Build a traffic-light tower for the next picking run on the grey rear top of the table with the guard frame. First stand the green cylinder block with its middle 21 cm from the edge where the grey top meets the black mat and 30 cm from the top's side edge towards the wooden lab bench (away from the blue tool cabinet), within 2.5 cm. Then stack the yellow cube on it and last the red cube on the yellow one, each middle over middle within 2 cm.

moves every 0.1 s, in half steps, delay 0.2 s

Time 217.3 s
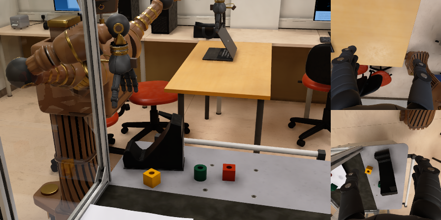C524 R462621550500600500525500597126t500425645i523574647m500574647r477574647e384597542 L577621819500600500475500403126t500576645i523426647m500426647r477426647e498576789

hold
R500496500 L500496500
R500488500e500488500 L500488500e500488500
R500476500e502482496 L500476500e498474502
R500464500e502470496 L498464500e498462502
R498456500e498452504 L498454500e500458500
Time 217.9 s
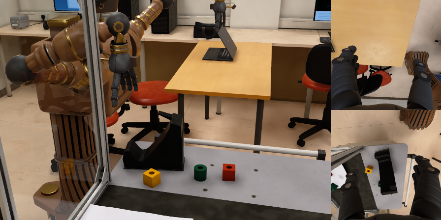C524 R462618550500600500525500597126t500425645i523574647m500574647r477574647e384594542 L577619819500600500475500403126t500576645i523426647m500426647r477426647e498574789

R498446500e491432514 L500446500e504458496
R500448502e493434512 L500450502e504460496
R500454502e498452504 L500456502e502458500
R500460500e500462498 L500460500e500458500
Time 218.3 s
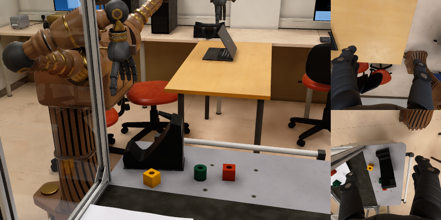C524 R462608550500600500525500597126t500425645i523574647m500574647r477574647e382581544 L577608819500600500475500403126t500576645i523426647m500426647r477426647e498564788

R500460498e500460500 L500458498e500458500
R500458498e500458502 L498456500e500460500
R500460500e500462498 L498460500e500460500
R500460502e500462498 L500462502e500460500
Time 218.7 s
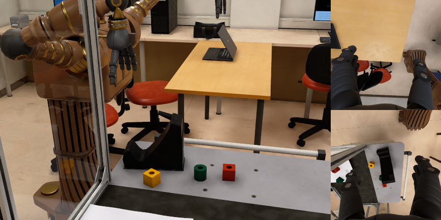C524 R462599550500600500525500597126t500425645i523574647m500574647r477574647e382572544 L577599819500600500475500403126t500576645i523426647m500426647r477426647e498555788

R500458500e500462498 L500460500e500460500
R500458500e500462498 L500458500e500458500
R498458500e500460498 L500458500e500458500
R498458500e500460500 L500458500e500458500
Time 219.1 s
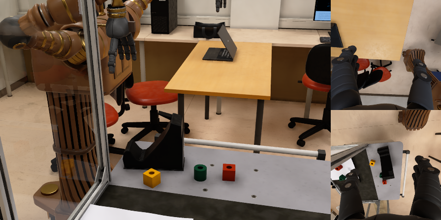C524 R462590550500600500525500597126t500425645i523574647m500574647r477574647e383563544 L577590819500600500475500403126t500576645i523426647m500426647r477426647e498546788

R500458500e500460500 L498458500e498458500
R500460500e500460498 L498458500e498458500
R500462500e502466496 L500462500e500460502
R500470500e509486486 L500470500e498460504
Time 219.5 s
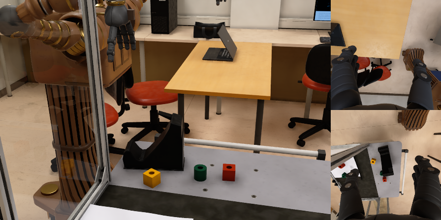C524 R462581550500600500525500597126t500425645i523574647m500574647r477574647e383554544 L577581819500600500475500403126t500576645i523426647m500426647r477426647e498537788

R500480500e507496486 L500480500e496472506
Re502498496
hold
hold
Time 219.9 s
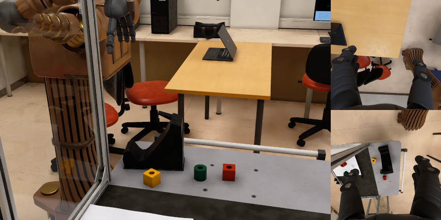C524 R462576550500600500525500597126t500425645i523574647m500574647r477574647e384552542 L577576819500600500475500403126t500576645i523426647m500426647r477426647e498531789

hold
hold
R514514493492494496500t500505500i500495500m500495500r500495500
R535532484482486489500t500512500i500488500m500488500r500488500
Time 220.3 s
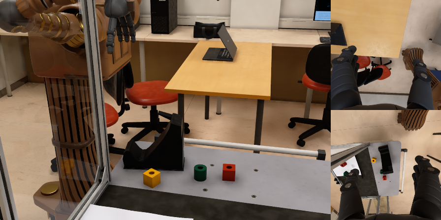C524 R462576550500600500525500597126t500425645i523574647m500574647r477574647e384552542 L577576819500600500475500403126t500576645i523426647m500426647r477426647e498531789

R551546478479480485500i500489500m500489500r500489500
R559552475477478485500t500509499i500490499m500490499r500490499
R563554471475478485500t500507499i500490499m500490499r500490499
R563554471477478487500t500506500i500489500m500489500r500489500e551602472
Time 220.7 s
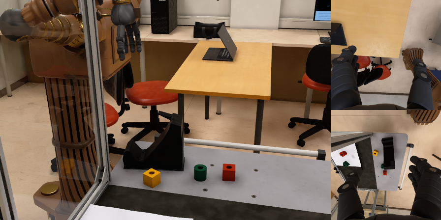C524 R472585546510598486513513598107t500436645i523561647m500561647r477561647e389562538 L577576819500600500475500403126t500576645i523426647m500426647r477426647e498531789

R565552473479476487500t500506500i500488500m500488500r500488500e571628477
R567548473480476489500t500507500i500487500m500487500r500487500e571626489
R569546471480476491500t500508500i500490500m500490500r500490500e568616501 L500500500
R569546469480476493500t500509500i500495500m500495500r500495500e570606511
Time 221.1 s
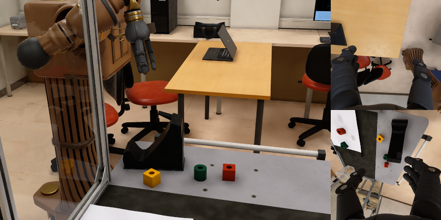C524 R487597539523594474497528596086t500443645i523547647m500547647r477547647e403586533 L577576819500600500475500403126t500576645i523426647m500426647r477426647e498531789

R569546469484474495500t500510500i500497500m500497500r500497500e567600519
R574546461488472497500t500510500
R576548453494474502500t500503500i500496500m500496500r500496500
R574550447502476504500t500513499i500491499m500491499r500491499
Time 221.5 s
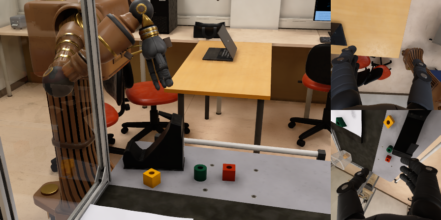C524 R503607532532590469480538590071t500453645i523541647m500541647r477541647e418608537 L577576819500600500475500403126t500576645i523426647m500426647r477426647e498531789

R571554443508474508500t500500499i500499500m500499500r500499500
R565560439512474511500t500512499i500496500m500496500r500496500
R557566441516472511500t500499500i500505501m500505501r500505501
R543578446520470509500i500504500m500504500r500504500
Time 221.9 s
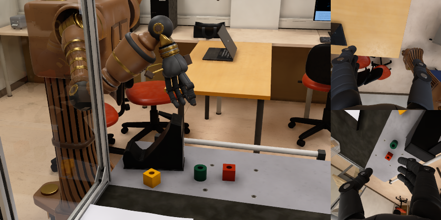C524 R518619520531593481460531586060t500459645i523536646m500536646r477536646e435620545 L577576819500600500475500403126t500576645i523426647m500426647r477426647e498531789

R528588455520470509500
R513596471522472507500
R503600488522472503500
R492600502522472501500
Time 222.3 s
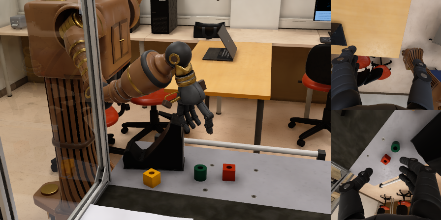C524 R525638511526596503440514579064t500459645i523540646m500540646r477540646e444621549 L577576819500600500475500403126t500576645i523426647m500426647r477426647e498531789

R486594509522474501500
R481582513520478499500
R483564513514484499500
R490534508508490498500
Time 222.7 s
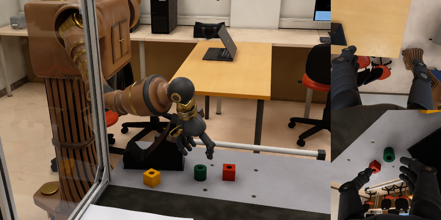C524 R523659513523594524426502567064t500459645i523540646m500540646r477540646e443624550 L577576819500600500475500403126t500576645i523426647m500426647r477426647e498531789

hold
hold
hold
hold
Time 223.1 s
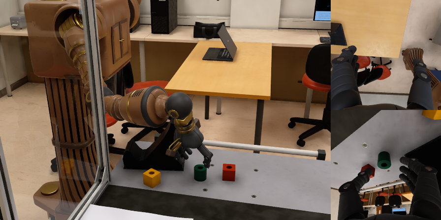C524 R522664514523593528423500563064t500459645i523540646m500540646r477540646e443625551 L577576819500600500475500403126t500576645i523426647m500426647r477426647e498531789

R500500500
R506508504
R514518509
R515526513
R513534513t500503500i500497500m500497500r500497500
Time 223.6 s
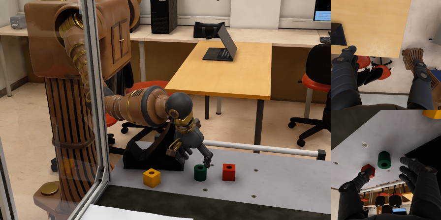C524 R522665515523593528423500563064t500459645i523540646m500540646r477540646e444626552 L577576819500600500475500403126t500576645i523426647m500426647r477426647e498531789

R512534511t500504500i500498500m500498500r500498500
R510530510t500503500i500497500m500497500r500497500
R506524508t500510500i500490500m500490500r500490500
R502516504t500512500i500488500m500488500r500488500
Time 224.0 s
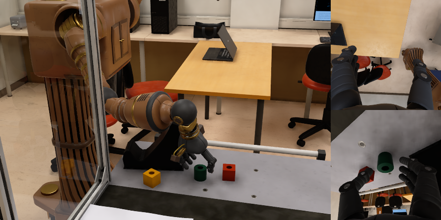C524 R526672517523593528423500563060t500461645i523539646m500539646r477539646e446628554 L577576819500600500475500403126t500576645i523426647m500426647r477426647e498531789

R502506502t500512500i500488500m500488500r500488500
Rt500505500i500496500m500496500r500496500
Rt500506499i500497500m500497500r500497500
Rt500509497i500496499m500495499r500496499
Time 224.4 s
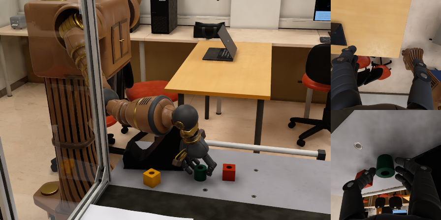C524 R526675518523593528423500563039t500471645i523527646m500527647r477527646e446629555 L577576819500600500475500403126t500576645i523426647m500426647r477426647e498531789

Rt500507498i500497499m500496499r500497499
Ri500497500m500494499r500497500
Rt500506499i500496500m500493499r500498500
Rt500508498i500495499m500492498r500498500
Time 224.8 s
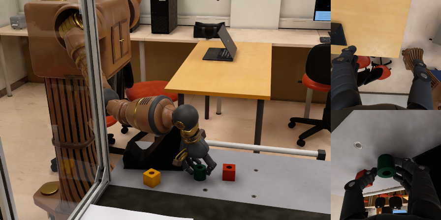C524 R526675518523593528423500563036t500474644i523525646m500528647r477523646e446629555 L577576819500600500475500403126t500576645i523426647m500426647r477426647e498531789

R500496500r500498499
R502480502t500509498i500495499m500491498r500498500
R508462502500502500500r500498500
R530446507500510500500
R549438514500520500500
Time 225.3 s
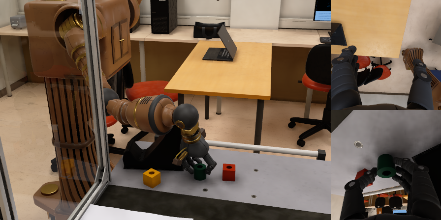C524 R527672518523593528423500564035t500474644i523525647m500527647r477521646e447628554 L577576819500600500475500403126t500576645i523426647m500426647r477426647e498531789

R559442521500528502500
R563452521500536502500
R565460521500538500500
R563466519500538498500
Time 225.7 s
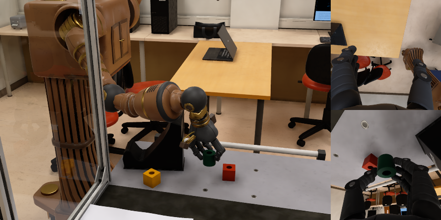C524 R538660521527593524435499576035t500474645i523525647m500527647r477520646e456625557 L577576819500600500475500403126t500576645i523426647m500426647r477426647e498531789

R565472519500540500500
R567476521500540500500
R571484523500538500500i500494499
R573496523500538500500
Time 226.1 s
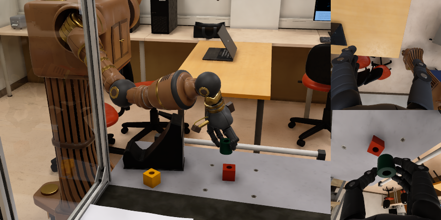C524 R552653525533593515460499592035t500475645i523525647m500527647r477520646e466622563 L577576819500600500475500403126t500576645i523426647m500426647r477426647e498531789

R575514523500538500500t500510498m500490498
R573534521498536500500t500511497i500493498r500499499
R557558517498526500500t500513496m500489497r500498499
R538572512498516498500t500512496
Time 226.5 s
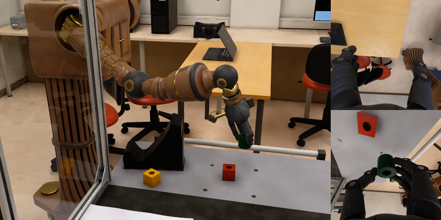C524 R568654530535593506488498599035t500475645i523525647m500527647r477520646e478616572 L577576819500600500475500403126t500576645i523426647m500426647r477426647e498531789

R518564505500510498500t500513496i500492498m500487497r500498500
R504546500
R498524498
hold
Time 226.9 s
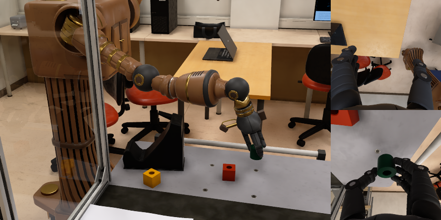C524 R576668532536593502499498600035t500475645i523525647m500527647r477518645e481614575 L577576819500600500475500403126t500576645i523426647m500426647r477426647e498531789

hold
R500498500
hold
hold
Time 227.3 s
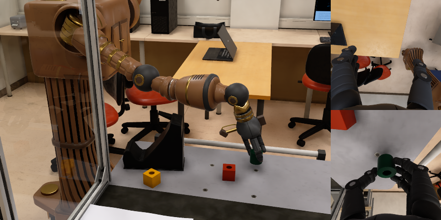C524 R576670532536593501499499600035t500475645i523525647m500527647r477517645e481615575 L577576819500600500475500403126t500576645i523426647m500426647r477426647e498531789

hold
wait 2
R498498500
hold
hold
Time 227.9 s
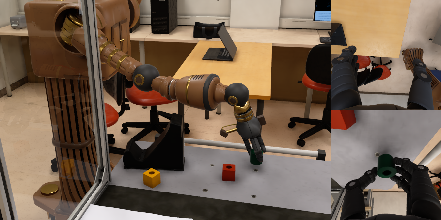C524 R576670532536593501499499600035t500475645i523525647m500527647r477517645e481615575 L577576819500600500475500403126t500576645i523426647m500426647r477426647e498531789

hold
R500508500
R500516498502500498500
R500518498
R498516498
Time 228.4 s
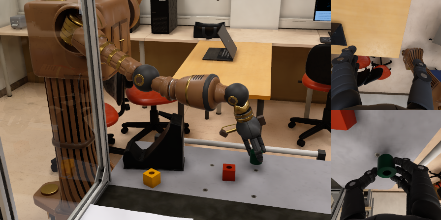C524 R576671532536593502499498600035t500475645i523525647m500527647r477517645e481615575 L577576819500600500475500403126t500576645i523426647m500426647r477426647e498531789

R500514500
R500510502
R500504502
R498504500t500509498i500493498m500490498
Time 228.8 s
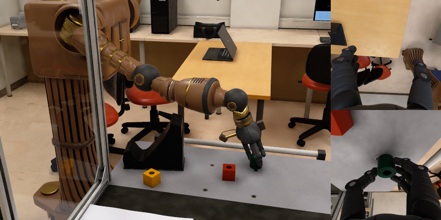C524 R576675532537593502499498600035t500475645i523525647m500527647r477517645e481614575 L577576819500600500475500403126t500576645i523426647m500426647r477426647e498531789

R498502500t500503499i500498499m500497499
R498500500t500499500i500501500m500501500r500501500
Rt500498500i500502500m500502500r500502500
Rt500497500i500503500m500503500r500504500
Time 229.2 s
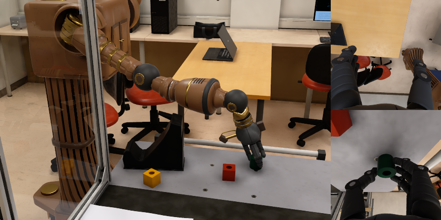C524 R576675532537593502499498600036t500474645i523525647m500528647r477517645e481614575 L577576819500600500475500403126t500576645i523426647m500426647r477426647e498531789

Rt500496500i500504500m500504500r500505500
Rt500488500i500512500m500511500r500517501
Rt500487500i500513500m500511500r500519502
Ri500510500m500507500
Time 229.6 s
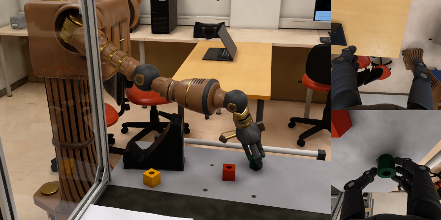C524 R576675532537593502499498600043t500471645i523529647m500531647r477522645e481615575 L577576819500600500475500403126t500576645i523426647m500426647r477426647e498531789

hold
hold
R500494500r500502500 L500494500
R500482500e502480498 L498482500e500484500
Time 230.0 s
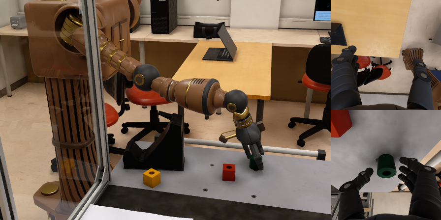C524 R576675532537593502499498600063t500460645i523540647m500540647r477539647e481615575 L577576819500600500475500403126t500576645i523426647m500426647r477426647e498531789

R500468500e500462498 L498468500e498466502
R498454500e500456498 L498454500e500456500
R496446502e498460498 L498446500e504456496
R498448500e498458498 L498448500e502456496
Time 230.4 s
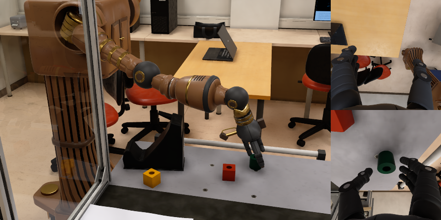C524 R576670532537593502499498600063t500459645i523540647m500540647r477540647e481608575 L577571819500600500475500403126t500576645i523426647m500426647r477426647e498525788

R500454498e500456498 L500454500e500458498
R500456500e500456498 L500458500e500460500
R500456500e500456500 L500458500e500458500
R500460500e500456500 L498458502e500458500
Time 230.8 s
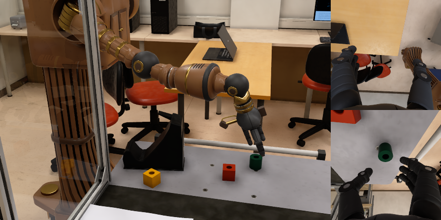C524 R576659532537593502499498600063t500459645i523540647m500540647r477540647e481599575 L577560819500600500475500403126t500576645i523426647m500426647r477426647e498516788

R500460500e500458500 L498460502e500460500
R498466502e500460500 L500466500e498460504
R500480500e500466500 L500480500e496468506
hold
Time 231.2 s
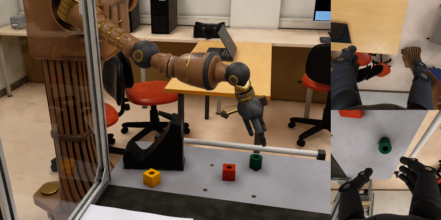C524 R576650532537593502499498600063t500459645i523540647m500540647r477540647e481590575 L577552819500600500475500403126t500576645i523426647m500426647r477426647e498507788

hold
hold
R500498500
hold
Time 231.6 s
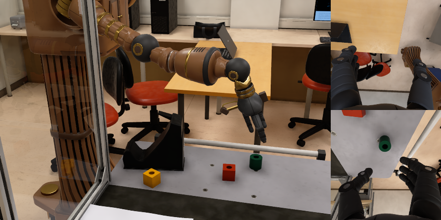C524 R576649532537593502499498600063t500459645i523540647m500540647r477540647e482588575 L577550819500600500475500403126t500576645i523426647m500426647r477426647e498505789

R492498498500492500500
R484498495498478500500
R474500489496468500500
R467502484496464500500
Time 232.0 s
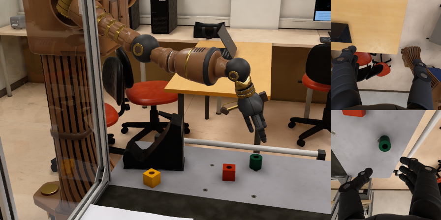C524 R575649532537593504495498600063t500459645i523540647m500540647r477540647e481588574 L577550819500600500475500403126t500576645i523426647m500426647r477426647e498505789

R463502482496462502500
R457502480496462502500
R455502480498462500500
R453502478498462500500
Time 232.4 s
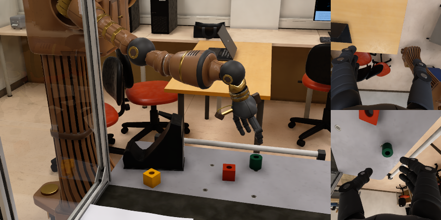C524 R568649528534593510468501595064t500459645i523540647m500540647r477540647e476590570 L577550819500600500475500403126t500576645i523426647m500426647r477426647e498505789

R451502478498462500500
R449504476498462500500
R449504476498462500500
R449502478498464500500
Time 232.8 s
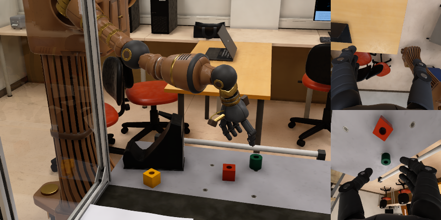C524 R557650524530594518442503581064t500459645i523540647m500540647r477540647e471591565 L577550819500600500475500403126t500576645i523426647m500426647r477426647e498505789

R447502478498464500500
R447504478496462500500
R447504478496462500500
R447504480498462500500
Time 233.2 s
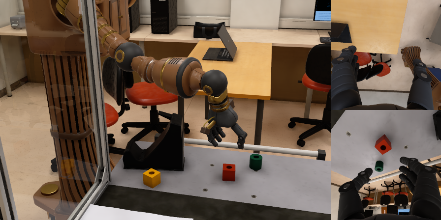C524 R546651519524594524421505562064t500459645i523540647m500540647r477540647e467591561 L577550819500600500475500403126t500576645i523426647m500426647r477426647e498505789

R447502480498462500500
R447504482498462500500
R447506482498464502500
R447506484500464502500
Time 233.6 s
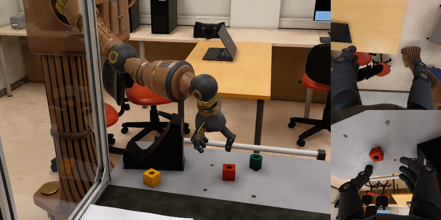C524 R534652514517594528407506536064t500459645i523540647m500540647r477540647e462592557 L577550819500600500475500403126t500576645i523426647m500426647r477426647e498505789

R447506486500462502500
R446508490500462502500
R446510492502462504500
R446510490502462504500
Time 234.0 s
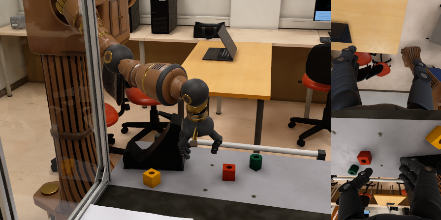C524 R522654511508595531401505508064t500459645i523540647m500540647r477540647e459592555 L577550819500600500475500403126t500576645i523426647m500426647r477426647e498505789

R450508492502464504500
R450510494502464504500
R450512492502462504500
R452512492502462504500
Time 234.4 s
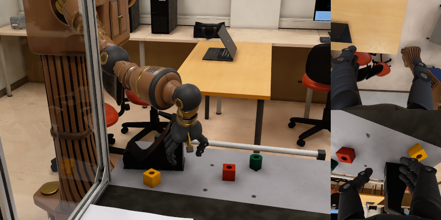C524 R511656509496594533402503480064t500459645i523540647m500540647r477540647e456593554 L577550819500600500475500403126t500576645i523426647m500426647r477426647e498505789

R454510494504462504500
R456512494504464504500
R460512494504464506500
R466512494504462506500
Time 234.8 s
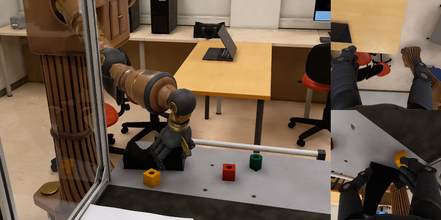C524 R500659507484593532412501453064t500459645i523540647m500540647r477540647e453594553 L577550819500600500475500403126t500576645i523426647m500426647r477426647e498505789

R472512497504462504500
R476510501504464502500 L498500500
R480504501502474502500
R490502502500488502500 L498498500
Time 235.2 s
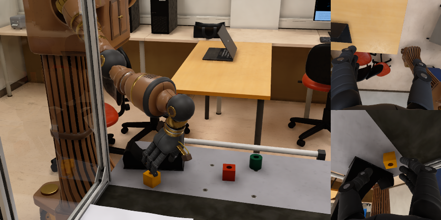C524 R493662506472592529428500430064t500459645i523540647m500540647r477540647e453596554 L577550819500600500475500403126t500576645i523426647m500426647r477426647e497505789

R498502498 L502500498
hold
hold
L498498502
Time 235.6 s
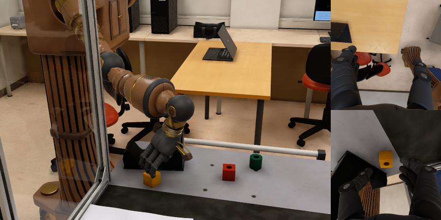C524 R491662506469591526435500424064t500459645i523540647m500540647r477540647e453597554 L577550819500600500475500403126t500576645i523426647m500426647r477426647e498505788

R498500502
R496510506 L496498504
R492522508
R488534507500498500500
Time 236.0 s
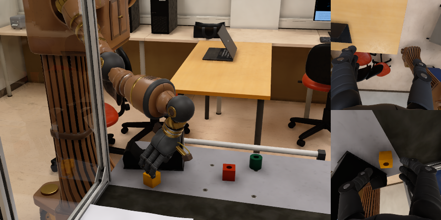C524 R491663506469591526435500424064t500459645i523540647m500540647r477540647e452598554 L577550819500600500475500403126t500576645i523426647m500426647r477426647e498505789

R488538509t500503500i500497500m500497500r500497500
R487536511t500504500i500498500m500498500r500498500
R490530510t500503500i500497500m500497500r500497500
R490524508t500510500i500490500m500490500r500490500
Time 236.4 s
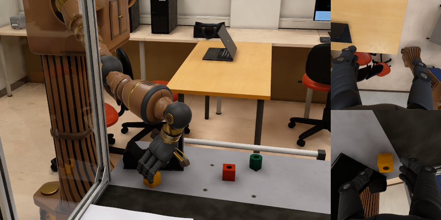C524 R488670508469591526435500424062t500460645i523539647m500539647r477539647e449602556 L577550819500600500475500403126t500576645i523426647m500426647r477426647e498505789

R494516506t500512500i500488500m500488500r500488500
Rt500511500i500488500m500488500r500488500
R500502500t500505499i500498499m500497499r500497499
Rt500510498i500495499m500495499r500495499
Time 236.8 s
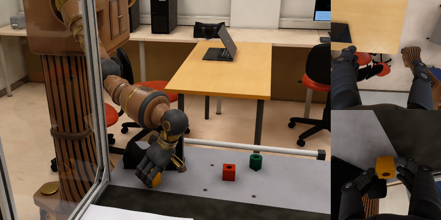C524 R487675510469591526435500424043t500469645i523530647m500529647r477529647e448604556 L577550819500600500475500403126t500576645i523426647m500426647r477426647e498505789

Rt500514496i500494498m500493498r500493498
Ri500493499m500492498
Rt500513496i500492499m500491498r500492498
hold
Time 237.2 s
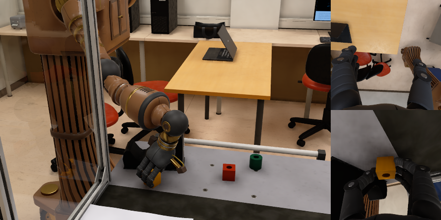C524 R487675510469591526435500424037t500473644i523527646m500527647r477526647e448603556 L577550819500600500475500403126t500576645i523426647m500426647r477426647e498505789

hold
R498482502i500493498
R500468502500502500500
R510464500498514500500
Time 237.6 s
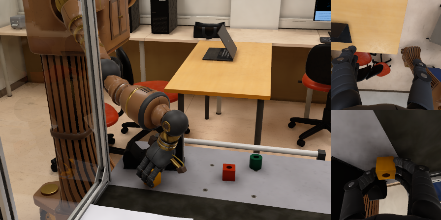C524 R487674510469591526435500424036t500473644i523526647m500527647r477526646e447604556 L577550819500600500475500403126t500576645i523426647m500426647r477426647e498505789

R520468501496526502500 L496498500
R530470501496534500500
R540476502498536498500
R542478502498538498500
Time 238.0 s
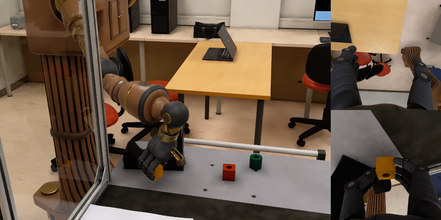C524 R491667510474592529423498436036t500473644i523526646m500527647r477526646e448602555 L577550819500600500475500403126t500576645i523426647m500426647r477426647e498505789

R544478502498538496500
R542480500496538496500
R542482500496538494500
R542484500498536494500
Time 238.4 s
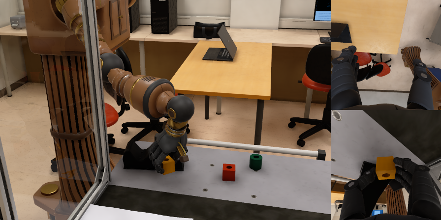C524 R501662510485593533408499461036t500473644i523526646m500527647r477526646e453597554 L577550819500600500475500403126t500576645i523426647m500426647r477426647e498505789

R542486498498536494500
R544488500498538496500
R548488500498538496500
R548490502498538496500
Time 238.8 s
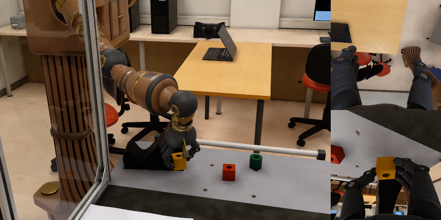C524 R511659511498594534401502488036t500473644i523526646m500527647r477526646e455594554 L577550819500600500475500403126t500576645i523426647m500426647r477426647e498505789

R548490506498538496500
R548490508498536496500
R548492508500536496500
R549494512502538498500
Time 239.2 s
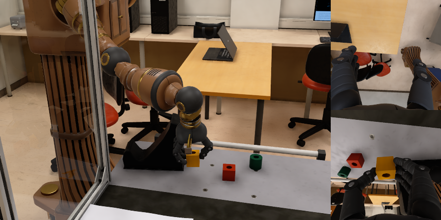C524 R522657511510594532401505516036t500473644i523526646m500527647r477526646e458593555 L577550819500600500475500403126t500576645i523426647m500426647r477426647e498505789

R549494516502538498500
R549494520500538498500
R549494520502538498500
R549496520504538498500
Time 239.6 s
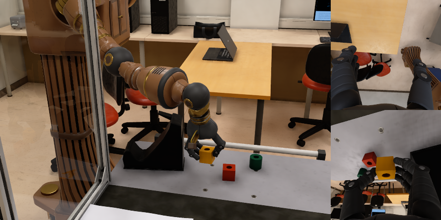C524 R533656515520594528410506544036t500473644i523526646m500527647r477526646e460595558 L577550819500600500475500403126t500576645i523426647m500426647r477426647e498505789

R551496522502536498500
R549498522502536500500
R549498524502538500500
R549498522502538498500
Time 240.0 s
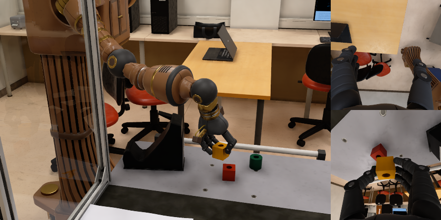C524 R544656519528593524426505567036t500473644i523526646m500527647r477526646e463597561 L577550819500600500475500403126t500576645i523426647m500426647r477426647e498505789

R549498524502538498500
R547498522504538498500
R547500524504538498500
R545502522502538500500
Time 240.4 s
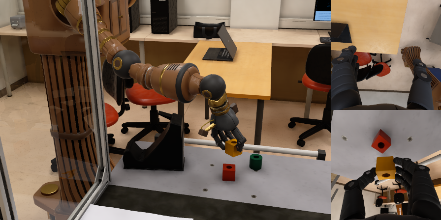C524 R555656524534592517449503586036t500473644i523526646m500527647r477526646e466599566 L577550819500600500475500403126t500576645i523426647m500426647r477426647e498505789

R545504522502536500500
R541504520502536498500
R539506520502538498500
R535510518504538500500
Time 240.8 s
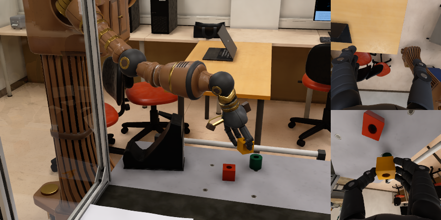C524 R565657529538592508475502597036t500473644i523526646m500527647r477526646e471599571 L577550819500600500475500403126t500576645i523426647m500426647r477426647e498505789

R531510515504538500500
R525510513504536498500
R520508509504530498500
R512504505502518498500
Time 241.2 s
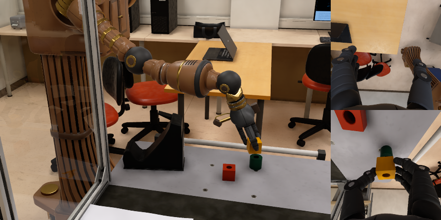C524 R572659532540592500503499600036t500473644i523526646m500527647r477526646e476599576 L577550819500600500475500403126t500576645i523426647m500426647r477426647e498505789

hold
hold
R498498500500500500500
hold
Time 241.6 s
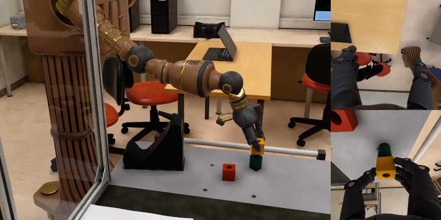C524 R574660532540591498511498599036t500473644i523526646m500527647r477526646e477598577 L577550819500600500475500403126t500576645i523426647m500426647r477426647e498505789

R498498500 L496498502
R498506500498500498500
R498516498496500496500
R498520498496500496500
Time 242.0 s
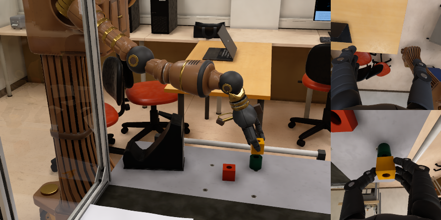C524 R574660533541591497511498599036t500473644i523526646m500527647r477526646e476599577 L577550819500600500475500403126t500576645i523426647m500426647r477426647e497505789

R498518498i500492498r500493499 L502500498
R500512500
R500508502
R500504502498500500500
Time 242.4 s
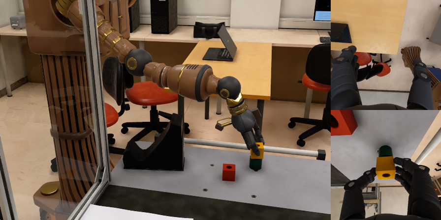C524 R573664532542591496511499599036t500473644i523526646m500527647r477526647e475601578 L578550818500600500475500403126t500576645i523426647m500426647r477426647e498505788

R500504502t500510498i500494499m500494499r500495499
R500502502t500503500i500498500m500498500r500498500
Rt500499500i500501500m500501500r500501500
Rt500498500i500502500m500502500r500502500
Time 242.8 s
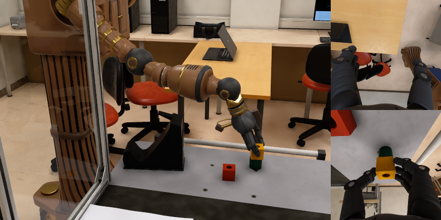C524 R574665532542590495511500599037t500472645i523526646m500527647r477526647e475601578 L577550819500600500475500403126t500576645i523426647m500426647r477426647e498505789

Rt500497500i500504500m500504500r500504500
Rt500496500i500505500m500505500r500505500
Rt500489500i500512500m500511500r500512500
hold
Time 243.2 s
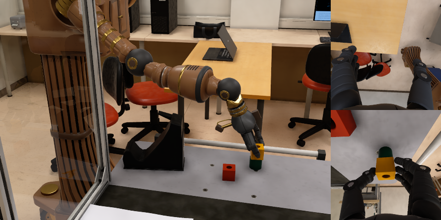C524 R574665532542591495511500599044t500469645i523530646m500530647r477530647e475601578 L577550819500600500475500403126t500576645i523426647m500426647r477426647e498505789

Rt500492500
hold
hold
R492484500
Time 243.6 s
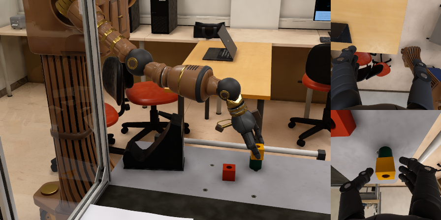C524 R574665533542590495511500599062t500460645i523539646m500539647r477539647e475601578 L577550819500600500475500403126t500576645i523426647m500426647r477426647e498505789

R484468499t500499500
R470452493
R459442482
R446452463502500502500
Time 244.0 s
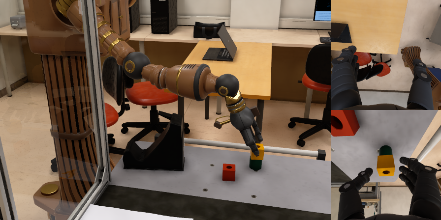C524 R570659532542590495512500599063t500459645i523540646m500539647r477540647e470606577 L578550818500600500475500403126t500576645i523426647m500426647r477426647e498505789

R436472449506500504500
R428496445506502506500
R426516451506502506500
R429530469506502506500
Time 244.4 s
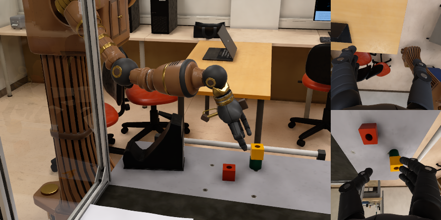C524 R557652522540592496512498599063t500459645i523540646m500539647r477540647e460608569 L577550819500600500475500403126t500576645i523426647m500426647r477426647e498505789

R439536483504502506500
R460536494
R482530499
R494518500
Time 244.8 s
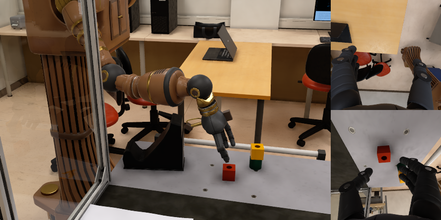C524 R544660518536593499513496599063t500459645i523540646m500539647r477540647e451611565 L577550819500600500475500403126t500576645i523426647m500426647r477426647e498505789

hold
R500500500502500500500
hold
hold
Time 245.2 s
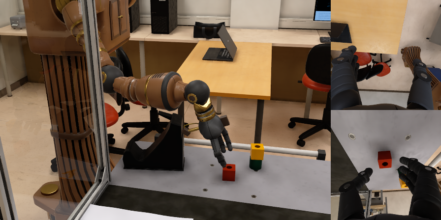C524 R544662518536593499514496599063t500459645i523540646m500539647r477540647e450612565 L577550819500600500475500403126t500576645i523426647m500426647r477426647e498505789

R504510498
R510524498
R514534499
R514538499t500503500i500497500m500498500r500497500
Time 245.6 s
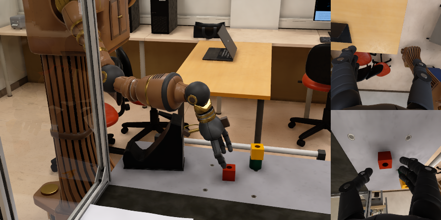C524 R544665517536593500513495599063t500459645i523540646m500539647r477540647e452611565 L577550819500600500475500403126t500576645i523426647m500426647r477426647e498505789

R514534499t500504500i500498500r500498500
R512530499t500503500i500497500m500497500r500497500
R508524498t500510500i500490500m500489500r500490500
R504516500t500512500i500488500m500488500r500488500
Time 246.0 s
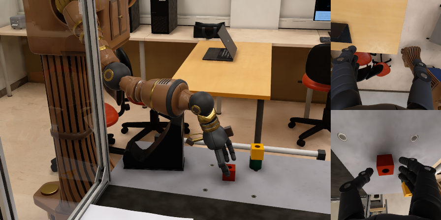C524 R548673517536593500513495599059t500461645i523538646m500538647r477538647e457609567 L577550819500600500475500403126t500576645i523426647m500426647r477426647e498505789

R502506500t500511500i500489500m500489500r500488500
R500502500t500505499i500498500m500497499r500497499
Rt500510497i500495499m500495498r500495498
Rt500515495i500493498m500492498r500493498
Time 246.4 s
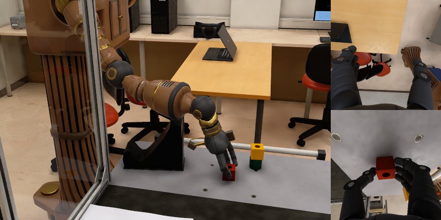C524 R548675517536593500513495599039t500471645i523527647m500527647r477527647e459609568 L577550819500600500475500403126t500576645i523426647m500426647r477426647e498505789

Rt500514496
Rr500493499
R500498500
hold
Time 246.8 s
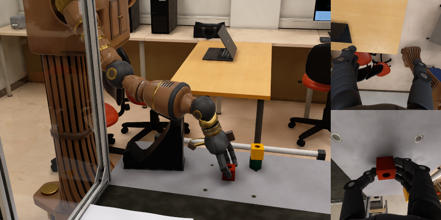C524 R548675517536593500514495599036t500473644i523526646m500527646r477526646e459609568 L577550819500600500475500403126t500576645i523426647m500426647r477426647e498505789

R500496500m500492498
R500480502
R502460506
R511438521
R522422537
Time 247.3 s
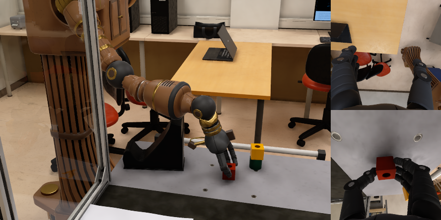C524 R548672517536593499514495599036t500473644i523526646m500527646r477526646e458609567 L577550819500600500475500403126t500576645i523426647m500426647r477426647e498505789

R536416550 L498500502
R548416552500498502500
R564424545 L502500498
R575438533502498502500 L504500498
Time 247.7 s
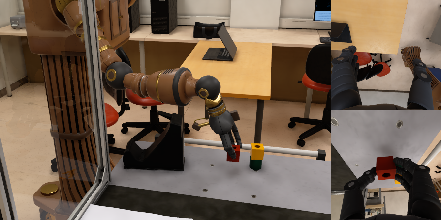C524 R555656526536593499513496599036t500473644i523526646m500527646r477526646e462609570 L576550819500600500475500403126t500576645i523426647m500426647r477426647e498505789

R573466519
R562492507500498500500
R538514502 L496498500
R514526501
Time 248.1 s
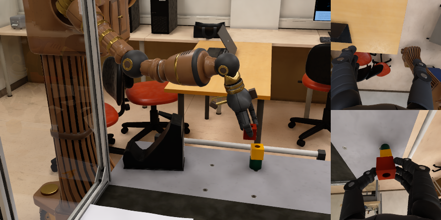C524 R570646532535594501512495599036t500473644i523526646m500527646r477526646e477595575 L578550819500600500475500403126t500576645i523426647m500426647r477426647e498505788

R504520502 L492496502
hold
L500500502
hold
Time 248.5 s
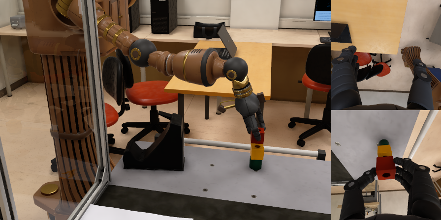C524 R573649532535594501511495599036t500473644i523526646m500527646r477526646e479592576 L577550818500600500475500403126t500576645i523426647m500426647r477426647e498505789

R500500502
R498508500500500498500
R498516498500500496500
R496518498500500496500
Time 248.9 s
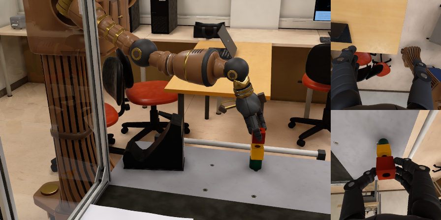C524 R574650533535594500511495599036t500473644i523526646m500527646r477526646e479592576 L577550819500600500475500403126t500576645i523426647m500426647r477426647e498505789

R498518498500500496500
R500514500
R500508500
R500506500 L498500502
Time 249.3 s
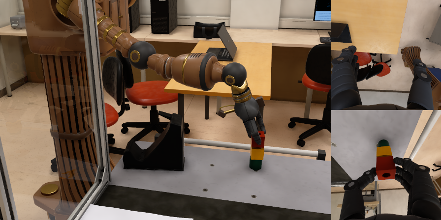C524 R574654532538593501511495599036t500473644i523526646m500527646r477526646e478594576 L577550818500600500475500403126t500576645i523426647m500426647r477426647e498505789

Rt500510498i500495499m500494499r500495499
Rt500503500i500498500m500498500r500498500
Rt500499500i500501500m500501500r500501500
R500502500t500498500i500502500m500502500r500502500
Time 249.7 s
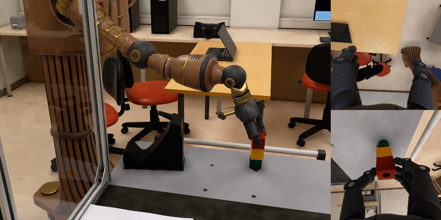C524 R574655532538592501511495599037t500472645i523526646m500527646r477526647e479594576 L577550819500600500475500403126t500576645i523426647m500426647r477426647e498505789

Rt500497500i500504500m500503500r500503500
Rt500496500i500505500m500504500r500504500 L500498500
Rt500488500i500511500m500511500r500512500
hold
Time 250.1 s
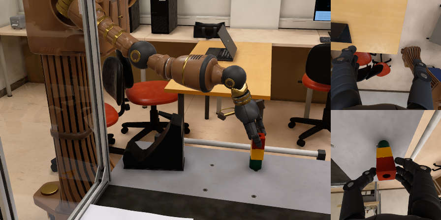C524 R574655532538593501511495599043t500469645i523530646m500530647r477529647e479594576 L577550819500600500475500403126t500576645i523426647m500426647r477426647e498505789

Ri500507500
hold
R498494500t500495500i500505500m500505500r500504500
R492482502t500488500i500513500m500512500r500512500
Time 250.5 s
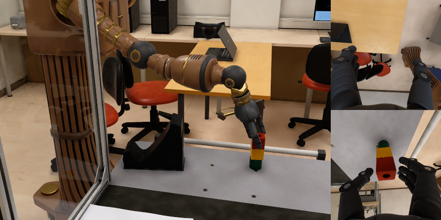C524 R574655532538592501511495599062t500459645i523539646m500539647r477539647e479594576 L577550819500600500475500403126t500576645i523426647m500426647r477426647e498505789

R484466501t500480500i500520500m500520500r500520500
R472448505t500474500i500525500m500523500r500523500
R459434510t500477501i500519501m500523500r500523500
R447434520t500484500
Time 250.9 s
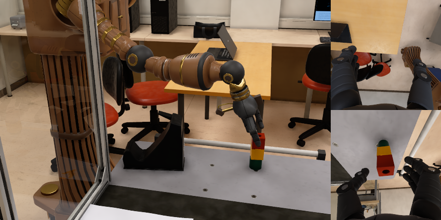C524 R571648533538592500511495599098t500442645i523558647m500558647r477558647e474599575 L577550819500600500475500403126t500576645i523426647m500426647r477426647e498505789

R437442523i500508499m500508499r500508499
R437454527t500495499
R443466525i500504499m500501500
R457478520r500501500
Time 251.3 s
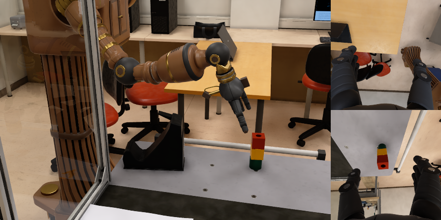C524 R558635538538592500511495599126t500427646i523572647m500573647r477573647e462609572 L577550819500600500475500403126t500576645i523426647m500426647r477426647e498505789

R471486513
R486492507
hold
hold
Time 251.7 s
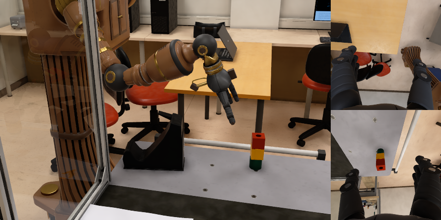C524 R552632541538592500511495599126t500424645i523574646m500574647r477574647e456612570 L577550819500600500475500403126t500576645i523426647m500426647r477426647e498505789

hold
hold
hold
hold
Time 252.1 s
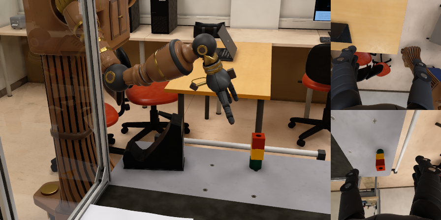C524 R552632541538592501511495599126t500424645i523574646m500574647r477574647e457612570 L577550819500600500475500403126t500576645i523426647m500426647r477426647e498505789

hold
hold
hold
hold
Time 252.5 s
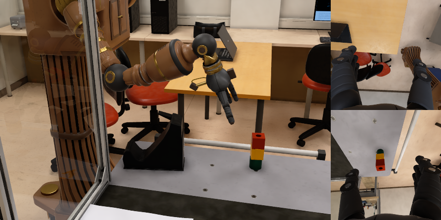C524 R552632541538592501511495599126t500424645i523574646m500574647r477574647e457612570 L577550819500600500475500403126t500576645i523426647m500426647r477426647e498505789

hold
hold
hold
hold
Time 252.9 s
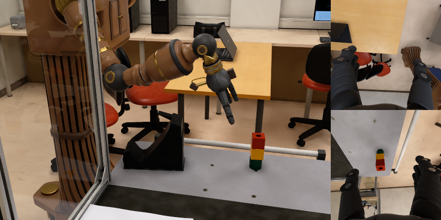C524 R552632541538592501511495599126t500424645i523574646m500574647r477574647e457612570 L577550819500600500475500403126t500576645i523426647m500426647r477426647e498505789

done
